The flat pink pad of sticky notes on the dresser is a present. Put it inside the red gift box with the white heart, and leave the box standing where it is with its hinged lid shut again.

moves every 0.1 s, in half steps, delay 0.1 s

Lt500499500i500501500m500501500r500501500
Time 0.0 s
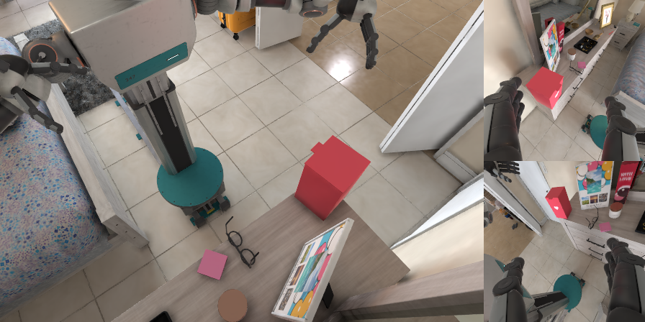C561 R398624362579562497474528407126t500425645i523574647m500574647r477574647e313653331 L560625396472561426406499535126t500576645i523426647m500426647r477426647e559651496

R504498489t500506500i500494500m500494500r500494500 L498504499499500497500t500494500i500506500m500506500r500506500
R510496468499500502500t500511500i500489500m500489500r500489500 L495508497500500496500t500488500i500512500m500512500r500512500
R523500446497498505500t500511500i500489500m500489500r500489500 L492514493501502491500t500488500i500512500m500512500r500512500
R537510427496498507500t500509499i500490499m500490499r500490499 L490518489501502487500t500490500i500511500m500511500r500511500
R549526422493498508500t500507499i500489499m500489499r500489499 L488524488500502484500t500493500i500511500m500511500r500511500
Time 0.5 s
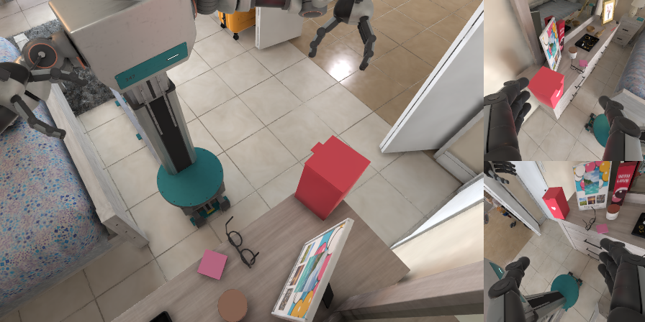C561 R402624353577564497475526407110t500435646i523562647m500562647r477562647e313653330 L559627395474563427407504536108t500564645i523438647m500438647r477438647e559652496

R558544430492496509500t500506500i500490500m500490500r500490500 L487530487501502482500t500495500i500511500m500511500r500511500
R562560444492496509500t500506500i500495500m500495500r500495500 L485532486501500479500t500494500i500511500m500511500r500511500
R562572455492498509500t500507500i500497500m500497500r500497500 L484532488501502479500t500493500i500511500m500511500r500511500
R560580466492498509500t500501500i500497500m500497500r500497500 L482532487502502478500t500492499i500511500m500511500r500511500
R559584472492498509500t500513501i500490500m500490500r500490500 L482532487502502478500t500491499i500512500m500512500r500512500
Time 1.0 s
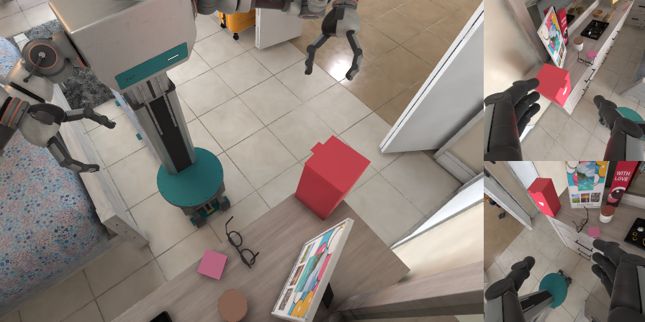C561 R419641336570571496477517404090t500444645i523552646m500552646r477552646e323661327 L555636391487568428410523538081t500555646i523456647m500456647r477456647e558655496

R556582468492496509500t500502499i500500501m500500501r500500501 L482534487501502479500t500490500i500512500m500512500r500512500
R560576459489496510500t500508500i500498500m500498500r500498500 L483534485501502479500t500490500i500512500m500512500r500512500
R560572450491496511500t500498499i500505500m500505500r500505500 L483534485502502478500t500490500i500512500m500512500r500512500
R562566444492496509500 L483534485502502478500t500490500i500507500m500507500r500507500
R562564439492498509500e555528493 L482534487501502479500t500489500i500506500m500506500r500506500
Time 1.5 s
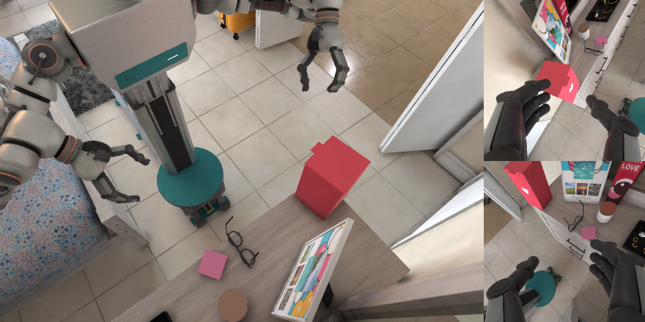C561 R436662324563577494480508402085t500448645i523550647m500550647r477550647e334670325 L550646387500570429418540540052t500542645i523472647m500472647r477472647e558658495

R561562436491498511500i500501500m500501500r500501500 L482532487499502478500t500488500i500504500m500504500r500504500
R562560439489496510500 L484534488502502478500t500488500
R562560439489496510500 L485534486502502478500t500496499i500503499m500503499r500503499
R562562439491498511500 L483534485502502478500t500487496i500508498m500508498r500508498
R562564439492498509500 L483536485502502478500t500495500i500501500m500501500r500501500
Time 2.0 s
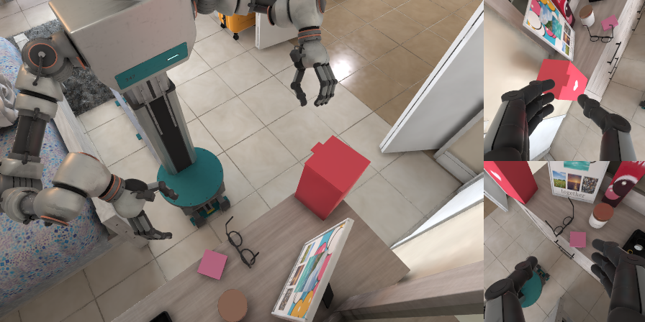C561 R453680306555583490484499401087t500447645i523551647m500551647r477551647e350674323 L545655383514570430429556542033t500529645i523478646m500478646r477478646e557663492

R561564441490496508500 L483534485501502479500t500492498i500503499m500503499r500503499
R557568443490496508500 L483534485501502479500t500486496i500505498m500505498r500505498
R552576452492498509500e552518506 L487536483500502477500t500501501i500497501m500497501r500497501
R544588466492498509500e544526512 L489540479500502477500
R535596477491498507500 L497542475501502479500
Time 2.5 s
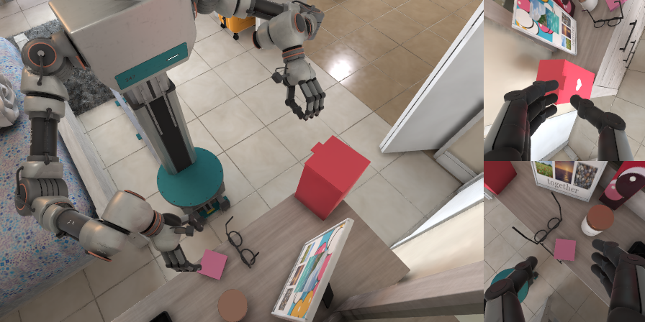C561 R467701293547587487488492401087t500447645i523551647m500551647r477551647e365678324 L542665378527566430443570544025t500521644i523479646m500479646r477479646e555670488

R527600486492498505500 L504544470501502482500
R521600492495498504500 L509540470501502487500i500499500m500499500r500499500
R517594494 L511532474500500488500
R513576498497500501500 L510524480501500491500
R508552498 L505516487499500495500
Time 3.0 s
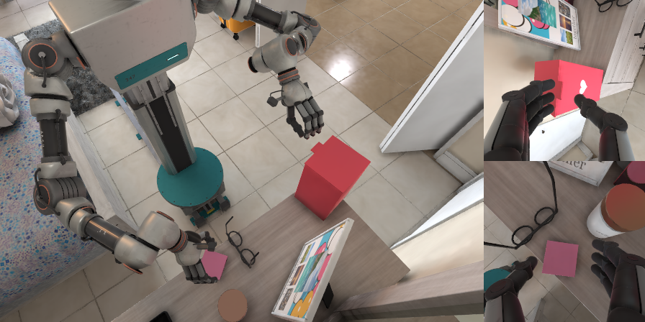C561 R473725290544588485490488401087t500447645i523551647m500551647r477551647e369684327 L544675371534563430452575545031t500525645i523477647m500477647r477477647e553675484

R503528499 L501510494499500497500
R500512500 L501504498
R500502500
hold
hold
R501504503 L504502498497500498500
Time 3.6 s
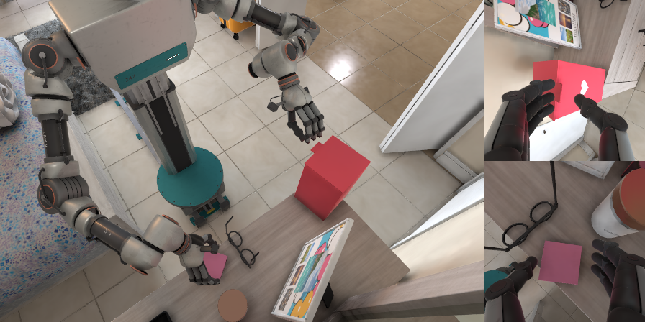C561 R474730290544588484490487401087t500447645i523551647m500551647r477551647e370687329 L545676370535562430454576545031t500525645i523477647m500477647r477477647e552677483

R501512505 L509508493492500493500
R501518505 L513514489488500488500
R502520504e502514508 L515520486486502485500
R501518503 L519518483488502486500
R501516503 L522510478490500489500
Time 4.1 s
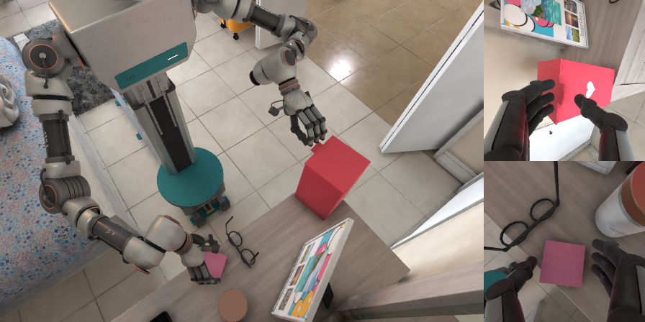C561 R474734291545588484490487401087t500447645i523551647m500551647r477551647e370689330 L548679367540552425462584538031t500525645i523477647m500477647r477476647e550681486

R500514500 L523504477
R501514498 L522502478
R500510500 L515500486
L506500494
R500508500
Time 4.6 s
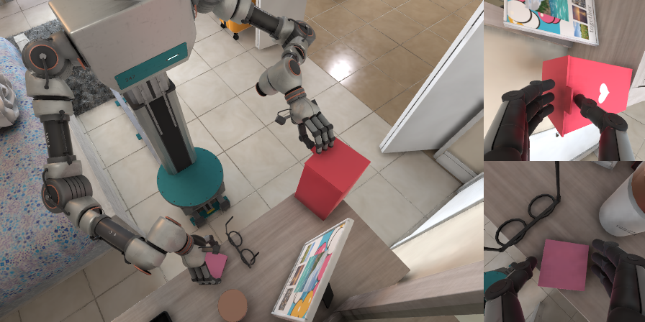C561 R474736291545588485490488401086t500447645i523551647m500551647r477551647e371690331 L553680362541549423464586535031t500525645i523476647m500476647r477476647e549682484

hold
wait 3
L502502497
hold
Rt500499501
hold
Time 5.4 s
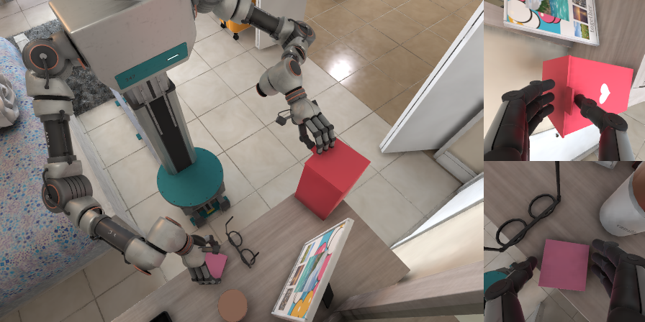C561 R474736291545588485490488401086t500447645i523551647m500551647r477551647e371690331 L553680362541549423464587535031t500525645i523476647m500476647r477476647e549682484

hold
R500506500t500504500i500497500m500497500r500497500 L501484498e507486500
R500504500t500509500i500492500m500492500r500492500 L501468498
Rt500512500i500489500m500489500r500489500 L502460497502500501500
Rt500511500i500489500m500489500r500489500 L503456495502500504500
Ri500495500m500495500r500495500 L509454489505500508500
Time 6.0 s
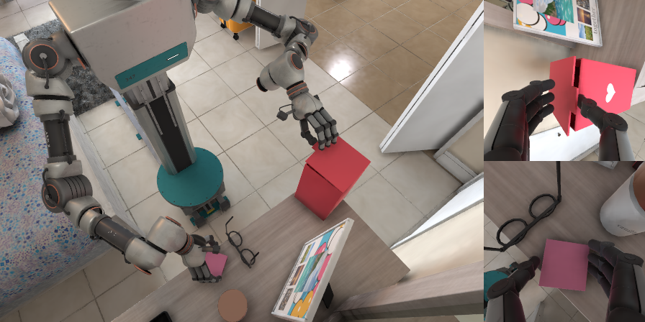C561 R474736291545588485490488401072t500453645i523543647m500543647r477544647e371690331 L554673362541549423464586536031t500525645i523476647m500476647r477476647e551679482

R501502498t500496500i500501500m500501500r500500499 L517454482510500511500
Rt500499500i500500499m500500499r500498500 L529448471515500514500
R501500498t500503500i500498500m500498500r500495500 L537442462518500517500
R500488500t500507500i500496500m500496500 L539440458518500520500
R498470499 L542440460519498523500
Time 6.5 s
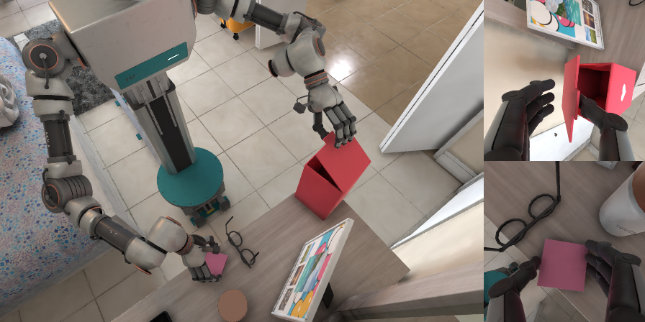C561 R474735291544588484490488401067t500454645i523539647m500539647r477542647e370689331 L562658353533565431452574547031t500525645i523476647m500476647r477476647e554664466

R497454501t500510499i500494499m500494499r500492499 L546446458519496523500
R495444501i500494499m500494499r500490499 L549454453517496522500
R492428502t500509499r500489499 L554464448518496520500
R491414504t500509499i500496500m500496500r500487499e496474484 L556476445518496520500
R489416503t500509499m500497500 L556488445517496519500
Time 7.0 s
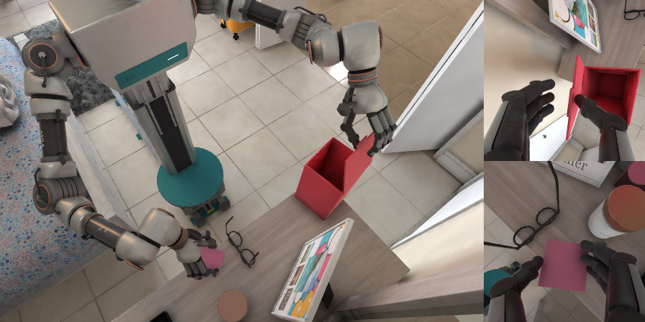C561 R472718292545588484490487401058t500457645i523532646m500533646r477543647e369683327 L576647340518582446436552557031t500525645i523476647m500476647r477476647e550645443

R490424501 L551496449516496516500
R492444502t500508499m500499500r500488499 L539500463512496512500
R496462502t500506499i500501500m500501500r500489499 L526502476508496507500
R499480502t500505500r500490500 L515502490
Rt500504500i500502501m500502501
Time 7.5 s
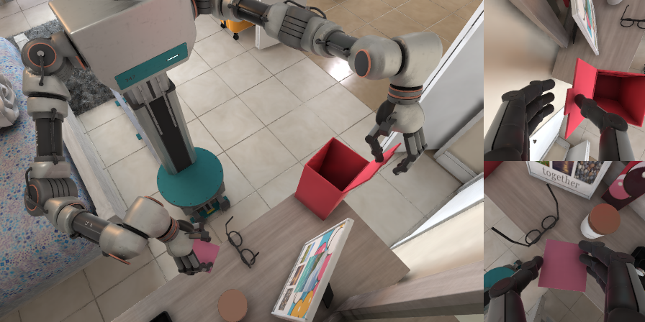C561 R470704292545588484490487401057t500457645i523531646m500531646r477543647e368678324 L584646331508589454430538560031t500525645i523476647m500476647r477476647e537628425

Rt500504500 L506502501
Rt500505500i500501500r500489499
Rt500508500i500499500m500499500r500489499
R498500499t500509499m500498499
Ri500498500r500488499
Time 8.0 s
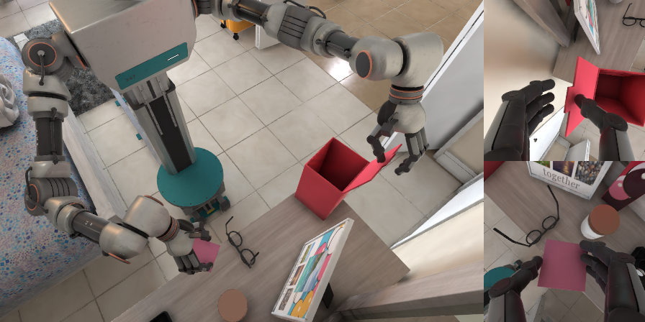C561 R470704292544588484490487401058t500456645i523532646m500532646r477542647e368678324 L585646331510588454430539560031t500525645i523476647m500476647r477476647e537629425

R501490503499500497500 L499490502t500505500i500495500m500495500r500495500
R506476506501500491500t500508500i500500499r500489499 L498472503t500507500i500493500m500493500r500493500
R508458510504500481500t500506500i500501500m500501501r500490499 L492458509502496504500t500507500i500493500m500493500r500493500
R509440512505500475500t500505500 L483454518503488511500
R511428516507498469500e488508504 L474460524504480516500
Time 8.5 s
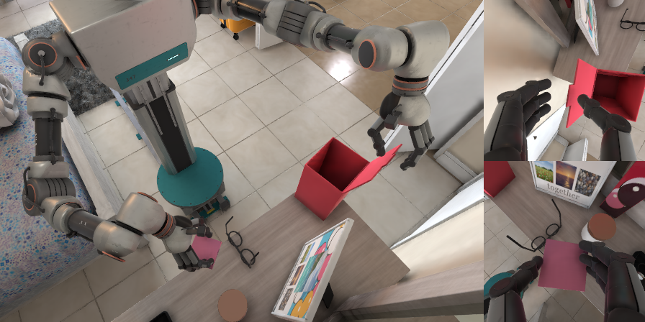C561 R472695294555582486489491401058t500456645i523532646m500532646r477542647e366678324 L583639333508589455426535557045t500532645i523470647m500470647r477470647e536623425

R516420516508498467500e491512507 L475474527507476520500
R519420518508500467500t500507500r500489499 L476486528506474522500
R524422522507500465500 L476488528506474522500e513500513
R533426527507498465500 L475488527507474523500e511494513
R542432535508498467500m500499500 L472486527507474523500e508498510
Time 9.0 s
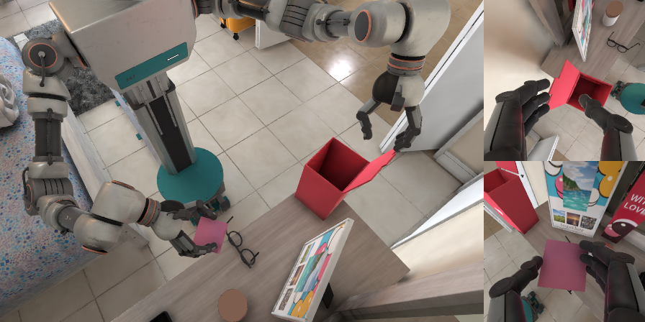C561 R479673300578562492489502401058t500456645i523532646m500532647r477542647e366681325 L575633341500592461409516538046t500533645i523469647m500469647r477469647e539623429

R555444544507498469500 L474484529507474523500
R569458553507498469500 L475486527507474523500
R577466555506500471500 L476486528506474522500e515496521
R579472559504500474500 L476488528506474522500e520492528
R580474562505500475500 L475486530507474523500e517488526
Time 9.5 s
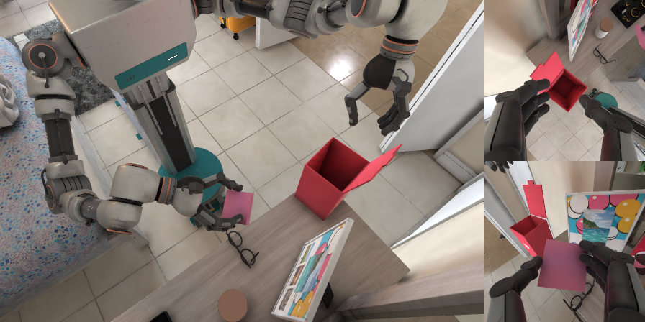C561 R498660314592539496491510401058t500456645i523532646m500532647r477542647e378687330 L568629349491593465401495513046t500533645i523469647m500469647r477469647e543623433

R579474559505500475500 L474484529507474523500e516488528
R577474558505500475500 L474484529506474522500e518494532
R577474558505500475500 L474486529506474522500e519494535
R577474558505500475500 L476486528506476522500e517490534
R579474559503500476500 L478486524504478521500e517486531
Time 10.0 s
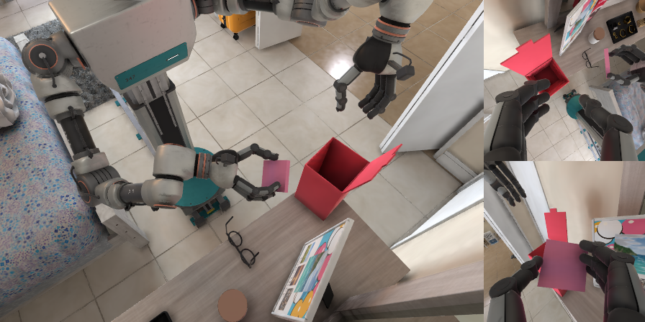C561 R520652331599517498495518402058t500456645i523532646m500532647r477542647e396692340 L560625357480592467404475487046t500533645i523469647m500469647r477469647e548621442

R579476559503500476500 L482490519504482516500e512490531
R579476559505500475500 L486492515504486512500e508488521
R575476554505500475500 L492496509502492508500e505494515
R568478550504500477500
R557482541503500483500
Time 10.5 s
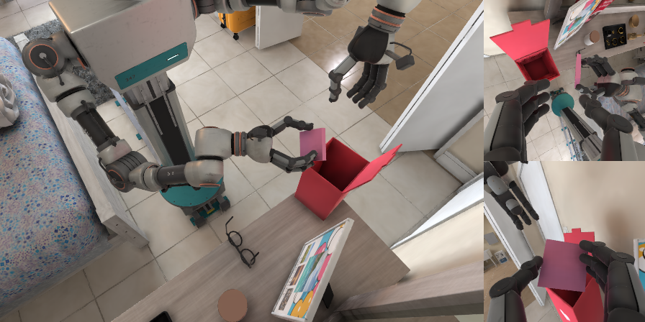C561 R541645346600495499500522403058t500456645i523532646m500532647r477542647e413693352 L557623360475591467409466476046t500533645i523469647m500469647r477469647e550619447

R541488529503500488500
R523494516502500492500
hold
hold
hold
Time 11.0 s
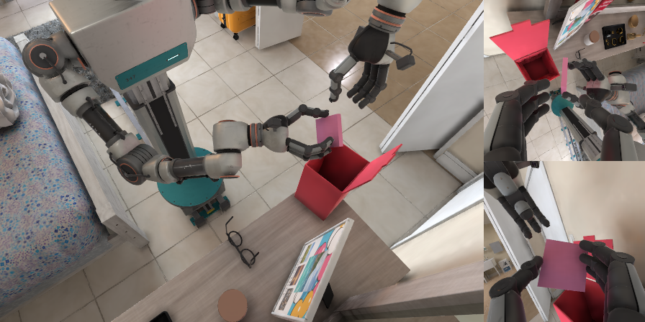C561 R547643351599489499502524403058t500456645i523532646m500532647r477542647e418692356 L557623360475591467409466476046t500533645i523469647m500469647r477469647e550619447

R500500500
L499508497499498502500t500495500i500506500m500506500r500506500
L494524490501498503500e504502509
Re502504508 L490538485502498504500t500495500e505504508
L490544482501496505500t500495500i500506500m500506500r500506500e505518503
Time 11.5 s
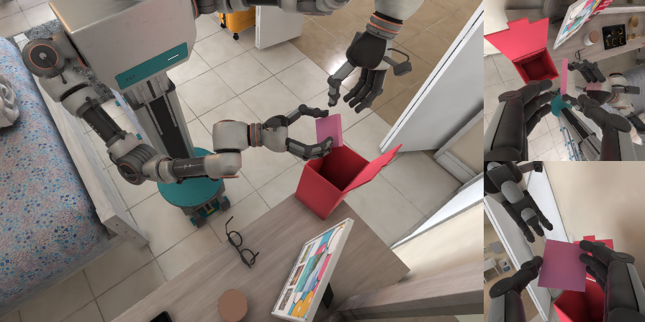C561 R547643351599489499502524403058t500456645i523532646m500532647r477542647e418692356 L556627359474591467410465475038t500529645i523473647m500473647r477473647e550619448

L490544482t500495500i500506500m500506500r500506500e504524500
L492536486t500495500i500506500m500506500r500506500
L495524492t500495500i500506500m500506500r500506500
L497510498t500495500i500506500m500506500r500506500
L497502501t500495500i500506500m500506500r500506500
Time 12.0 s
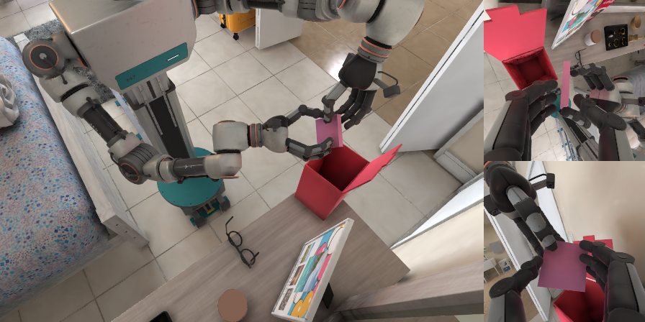C561 R547643351599489499502524403058t500456645i523532646m500532647r477542647e418693357 L554636355472590467411463473023t500522645i523482647m500482647r477482647e551624448

L498500499t500495500i500506500m500506500r500506500
Lt500495500i500506500m500506500r500506500
Lt500495500i500506500m500506500r500506500
L500502500t500495500i500506500m500506500r500506500
Lt500495500i500506499m500501499r500501499
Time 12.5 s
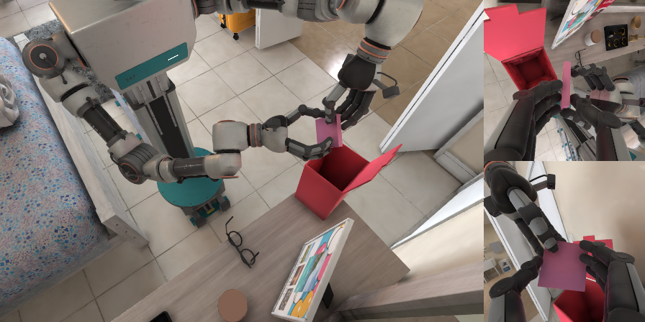C561 R547643350599489499502524403058t500456645i523532646m500532647r477542647e418693357 L554637355473590467411463473010t500516645i523490647m500489648r477489648e551624448

Lt500497499i500503499m500503499r500503499
Lt500492496i500504497m500505497r500505497
L498500499t500488495i500507497m500508497r500508497
Rt500503500r500495500 Lt500488495i500507497m500508497
Rt500499500r500499500 Lt500488495
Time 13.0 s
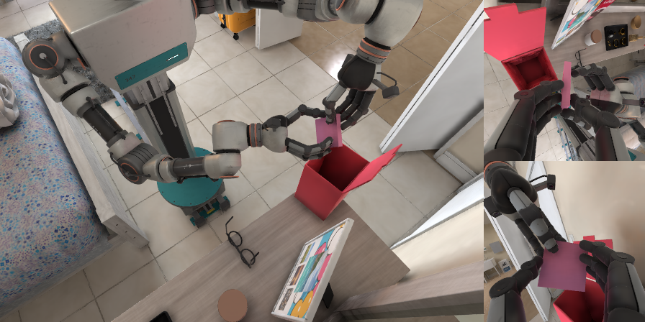C561 R547643351599489499502524403058t500456645i523532646m500532647r477543647e418693357 L554637355473590467411463473008t500515645i523490647m500490647r477490647e551624448

Ri500501500m500501500r500501500
Rt500498500i500502500m500502500r500501500 Li500507497
Rt500498500i500503500m500503500r500502500
Rt500497500i500504500m500504500r500503500
Rt500492500i500513500m500515500r500509500
Rt500494500i500514501m500520500r500507500
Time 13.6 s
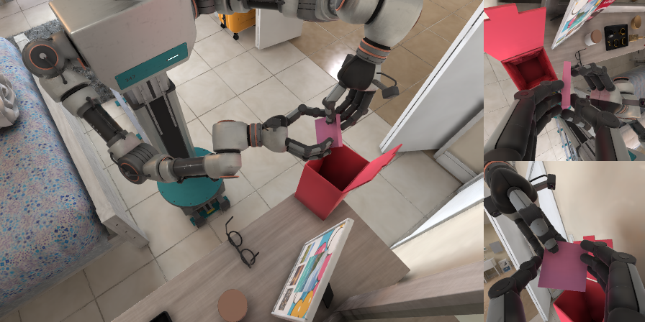C561 R547643351599489499502524403063t500453645i523535646m500534646r477546647e418693357 L554637355473590467411463473007t500515645i523490647m500490647r477491647e551624448

Rt500497500i500511500m500520499r500503499
Ri500506500m500509499r500499499
R490496497t500501500m500499500r500497500
R474490494r500498500
R455486485501500503500m500496501 L501502498501504498500
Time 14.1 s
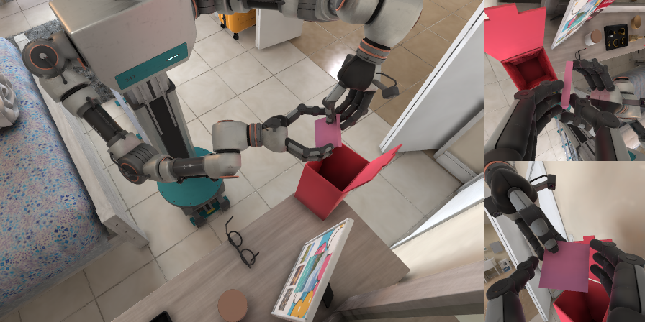C561 R546642350599489499502524403085t500449645i523548647m500552646r477549647e417694356 L554637355472590467411463474007t500515645i523491647m500490647r477491647e551624448

R435482475499500509500 L502504497502510497500
R423484466500500516500 L505508496502516492500
R415488456501500526500m500499500 L509512493503524490500
R414492453500500531500 L511516493504530489500
R415494451499498532500e452466441 L512518491504532486500
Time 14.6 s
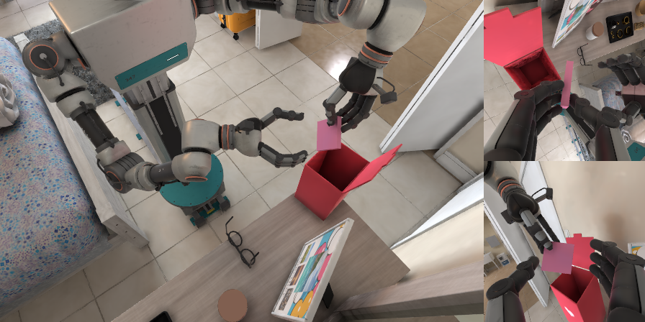C561 R526639342600504498497524403082t500450645i523548647m500549647r477549647e404692344 L555639354473592473406469487007t500514645i523491647m500490647r477491647e549623443

R418492454499498532500e456460446 L512518491504532486500
R426494460501500529500 L513518494505532484500
R441494467500500523500 L511518493505534484500e480480474
R458496477500498519500 L514518492505532487500e478476475
R476498486500498512500 L514514492505532487500
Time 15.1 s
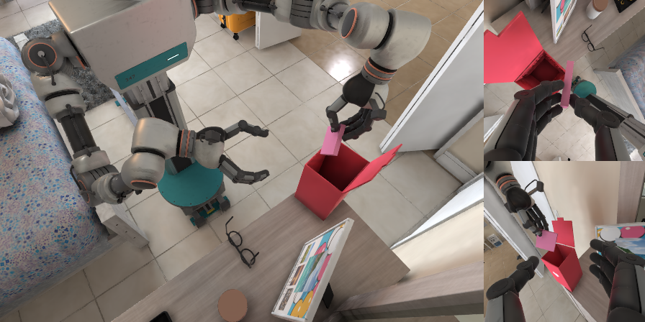C561 R507638331596527498492523403081t500449645i523548647m500549647r477549647e395685334 L558644352478596484403481514007t500514645i523491647m500490647r477491646e544620437

L514516492504534486500m500509496r500504498
L513518494504532486500
L511520493504532486500
L511518493505532484500
L511516493505532484500
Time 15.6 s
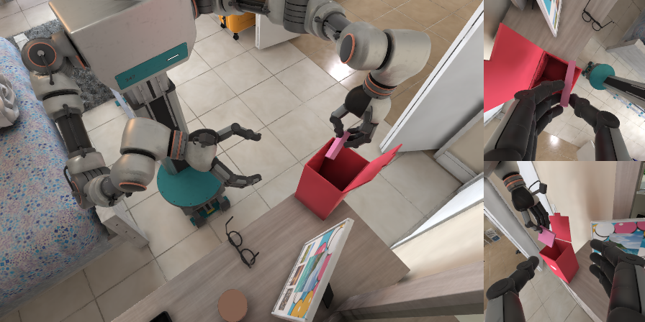C561 R504638330595531499492522403081t500449645i523548647m500549647r477549647e394682332 L562649350487599493410491544007t500514644i523491646m500489647r477492646e539619430

L510516492504532486500
L511516493504530489500
L510514494503524490500
L505510496502516492500
L504504498500510496500
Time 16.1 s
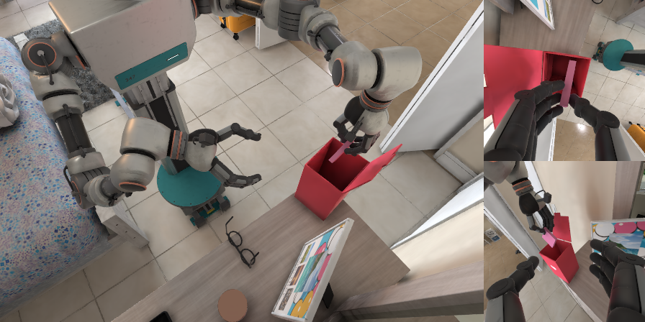C561 R504638329595531499492522403081t500449645i523548647m500549647r477549647e394682332 L566653349498600500426498567007t500514644i523491646m500489647r477492646e535619425

Lm500510496r500502500
L500500500
hold
hold
hold
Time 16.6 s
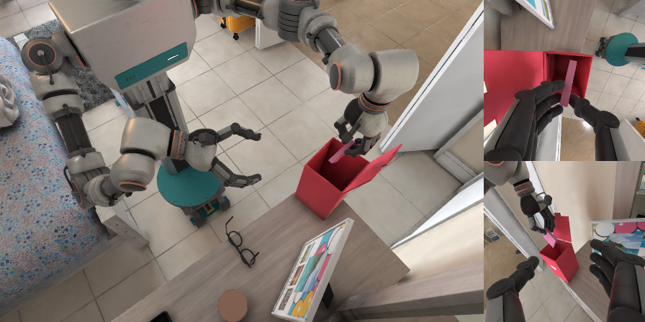C561 R504638330595531499492522403081t500449645i523548647m500549647r477549647e394682332 L566654348500600500429500570007t500514644i523491646m500489647r477492646e535620425

hold
L501500503
hold
L499498502
hold
hold
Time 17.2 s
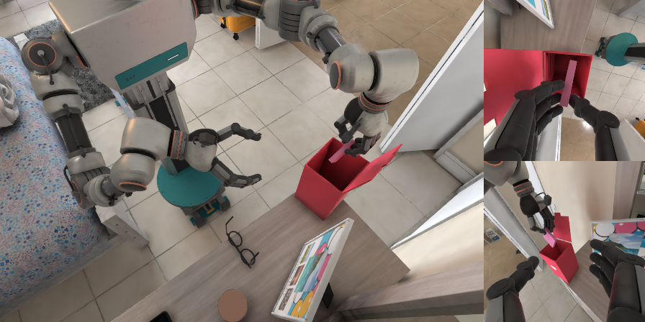C561 R504638330595531499492522403081t500449645i523548647m500549647r477549647e394682332 L566654349500600500429500570007t500514644i523491646m500489647r477492646e536620425

L501520503
L501542505
L502562504e523530521
L503574502500500500500
L501582503
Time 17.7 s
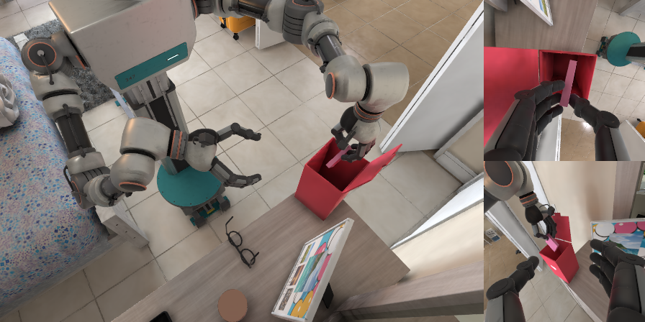C561 R504638330595531499492522403081t500449645i523548647m500549647r477549647e394682332 L566666349500600500429500570007t500514644i523491646m500489647r477492646e540627429

L499582502
L498578499
L500574500
L500570500
L500568500i500505498m500511495
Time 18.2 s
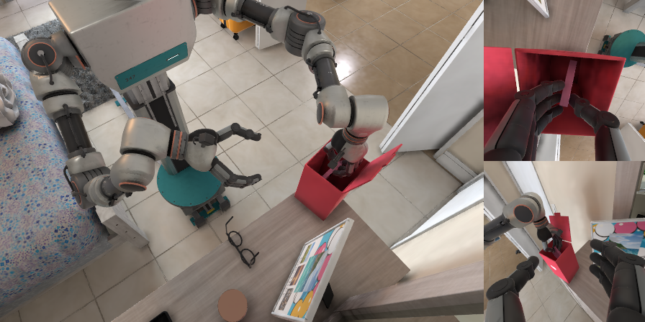C561 R504638330595531499492522403081t500449645i523548647m500549647r477549647e394682332 L566686350500600500429500570007t500514644i523492646m500489647r477492646e543637431

L500566500e502528504
L500564500
L500554500
L500544500
L500534500
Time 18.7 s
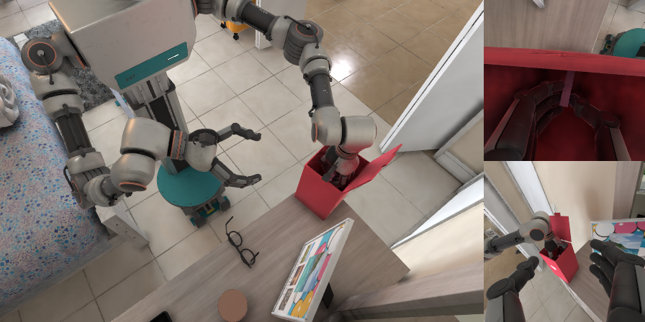C561 R504638330595531499492522403081t500449645i523548647m500549647r477549647e394682332 L566703350500600500429499570007t500514644i523491646m500489647r477492646e543646432

L500528500
L500516500
hold
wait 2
Lt500491496i500503499m500509496r500501500
Lt500497499i500501500m500503499
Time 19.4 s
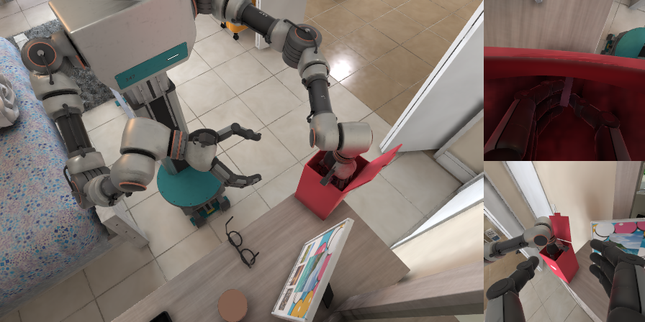C561 R504638330595531499492522403081t500449645i523548647m500549647r477549647e394682332 L566708350500600500429500570007t500514644i523491646m500489647r477492646e542649432

Lt500501500i500499500m500499500r500499500
Lt500502500i500499500m500499500
Lt500502500i500498500m500498500r500497500
Lt500502500i500497500m500498500r500497500
Lt500505500i500493500m500493499r500492500
Li500493500m500494499r500492500
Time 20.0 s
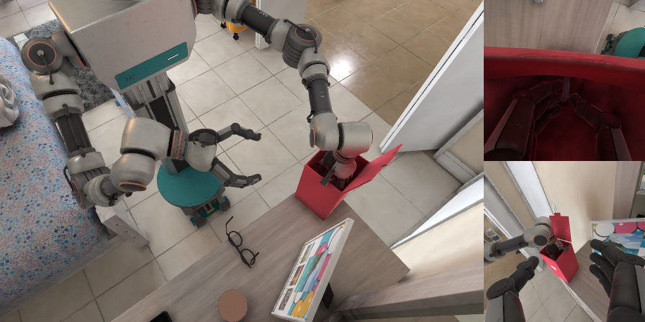C561 R504638330595531499492522403081t500449645i523548647m500549647r477549647e394682332 L566708350500600500429500570013t500517645i523489647m500486648r477489646e542649432

Lt500502500i500494500
Lm500498500
L500496500r500498500
L500480500
L500460500
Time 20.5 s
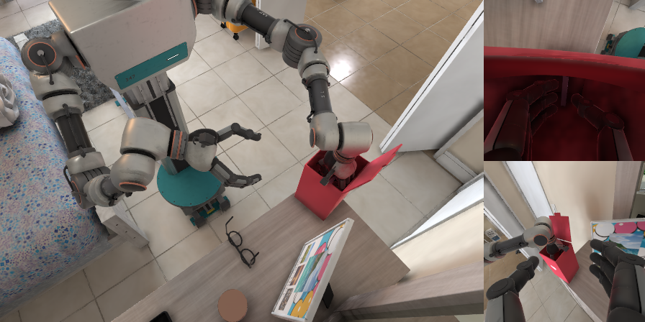C561 R504638330595531499492522403081t500449645i523548647m500549647r477549647e394682332 L566707350500600500429500570021t500520645i523482647m500481647r477482646e543648432

L500434500
L498416499e502454501
L499404502e502444497
L499398502
L502396497497500498500
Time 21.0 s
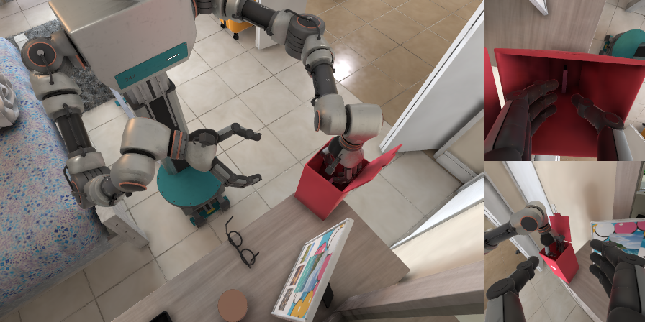C561 R504638330595531499492522403081t500449645i523548647m500549647r477549647e394682332 L566686350500600500429500570021t500520645i523482647m500481647r477481646e543636432

L504398493490500497500
L507400492483500497500
L510400492480500495500
L514402488478500494500e503454518
L518406481475500495500
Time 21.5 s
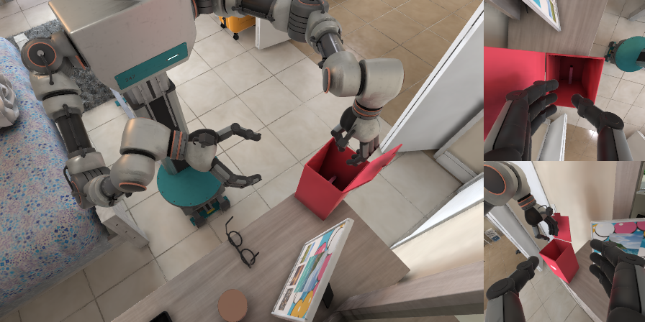C561 R504638330595531499492522403081t500449645i523548647m500549647r477549647e394682332 L568657347504599486429513569021t500520645i523482647m500481647r477481646e544623435

L529418471471500494500
L541436462467500492500
L548462454467500492500
L551484454472500493500
L542500460480498495500
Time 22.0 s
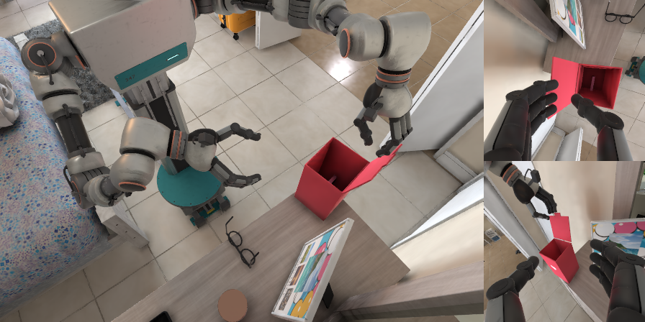C561 R504638330595531499492522403081t500449645i523548647m500549647r477549647e394682332 L578640337509591459431535563021t500520645i523482647m500481647r477481646e542619434

L529506471486498496500
L514506485493500496500
hold
hold
hold
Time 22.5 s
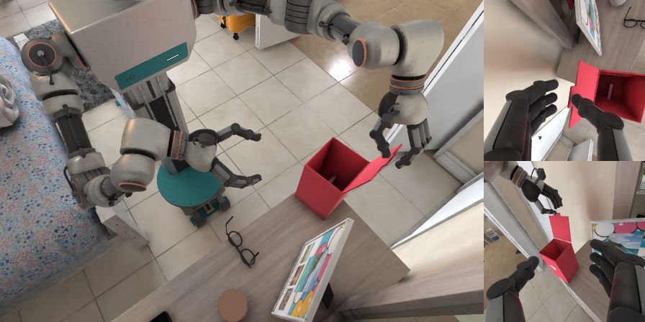C561 R504638330595531499492522403081t500449645i523548647m500549647r477549647e394682332 L584640332512587452431542559021t500520645i523482647m500481647r477481646e541620432

L500520500502500504500t500503500i500497500m500498500r500497500
L497538501507498509500t500505500i500495500m500495500r500495500
L495548504t500505500
L488546512498500499500m500497500e537534543
L473530530492502490500
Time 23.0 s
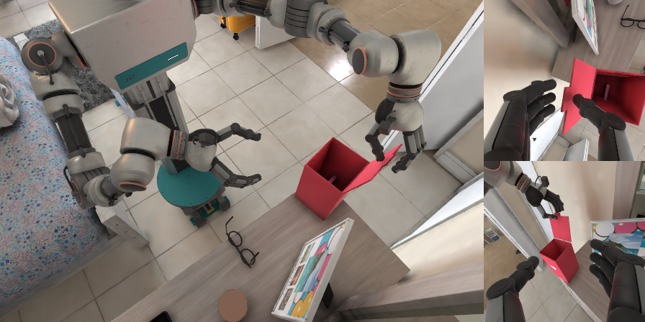C561 R504638329595531499492522403081t500449645i523548647m500549647r477549647e394682332 L583648332510589455430538560029t500524645i523477647m500477647r477477647e544625435

L457514549486504485500
L445514560482504480500
L437520563479504476500
L438526556478504475500
L447528550478506475500
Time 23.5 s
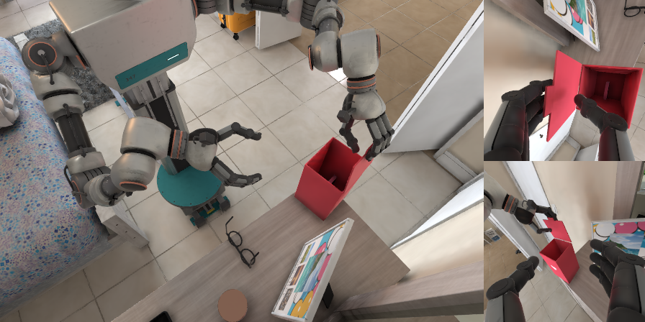C561 R504638330595531499492522403081t500449645i523548647m500549647r477549647e394682332 L570654346525577441441560554031t500525645i523477647m500477647r477477647e558639464

L454534545479506476500e513540575
L457542544479504476500e507542570
L459546541480502479500e502548559
L463550534482502483500e497548547
L472550523487500487500e497538533
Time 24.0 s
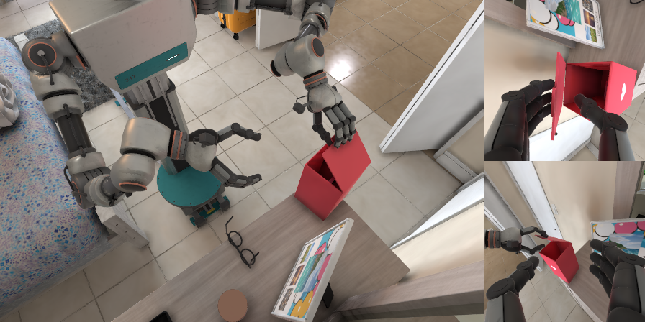C561 R504638330595531499492522403081t500449645i523548647m500549647r477549647e394682332 L557664358538557427458581541031t500525645i523477647m500477647r477476647e560651482

L482548515490500489500e496534523
L489542510492500493500e494532518
L494534506
L498530503498500499500
L499528502
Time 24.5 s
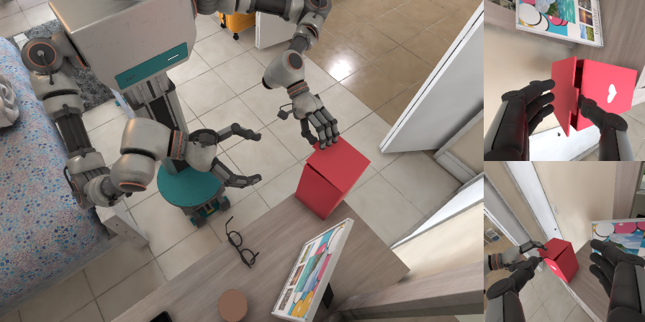C561 R504638330595531499492522403081t500449645i523548647m500549647r477549647e394682332 L554675362542549423464586535031t500525645i523477647m500477647r477476647e558658486

L494524506
L485518514
L475500534503500502500
L471480553508500507500
L481456568514500515500
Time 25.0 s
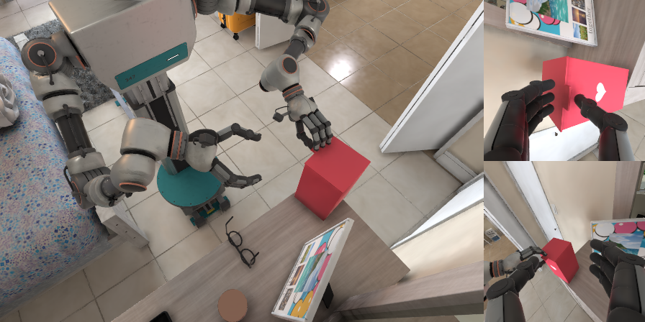C561 R504638329595531499492522403081t500449645i523548647m500549647r477549647e394682332 L550678367541550424463585536031t500525645i523477647m500477647r477476647e558659491

L491436574520500521500
L495430571522500522500
L496436565520498521500e502434543
L498450550516498516500
L499466532512500512500
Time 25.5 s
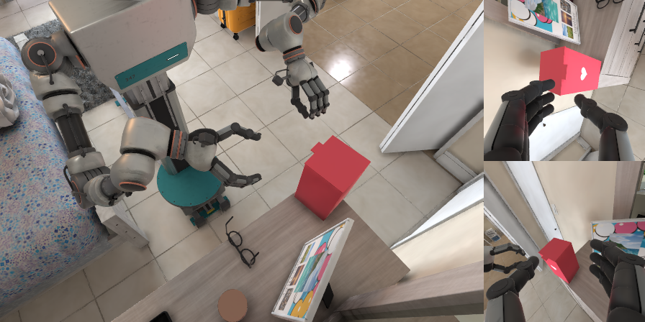C561 R504638330595531499492522403081t500449645i523548647m500549647r477549647e394682332 L547663386531568433448571548031t500525645i523477647m500477647r477476647e559643503

L500482516507500509500
hold
hold
hold
hold
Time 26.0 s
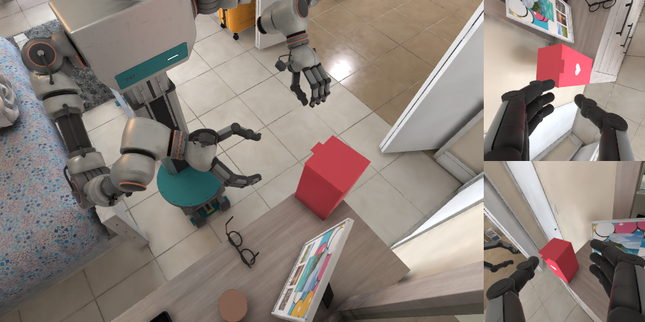C561 R504638330595531499492522403081t500449645i523548647m500549647r477549647e394682332 L547659389528572436445566551031t500525645i523477647m500477647r477476647e559641504

hold
hold
hold
hold
hold
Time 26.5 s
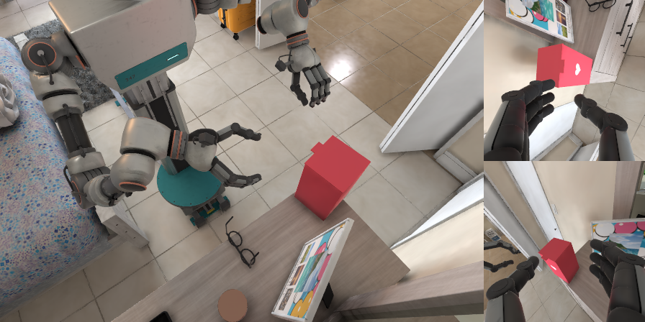C561 R504638330595531499492522403081t500449645i523548647m500549647r477549647e394682332 L547659389528572436445566551031t500525645i523477647m500477647r477476647e559641504

hold
hold
hold
hold
hold
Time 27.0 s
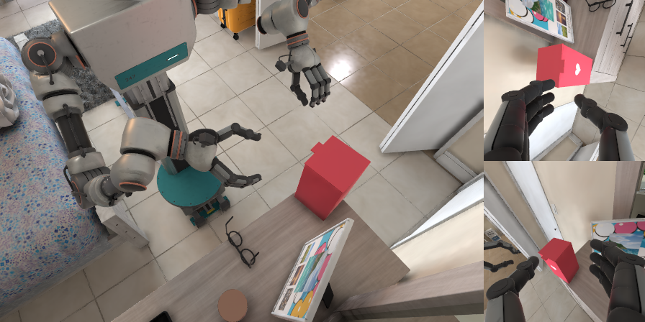C561 R504638330595531499492522403081t500449645i523548647m500549647r477549647e394682332 L547659389528572436445566551031t500525645i523477647m500477647r477476647e559641504

done
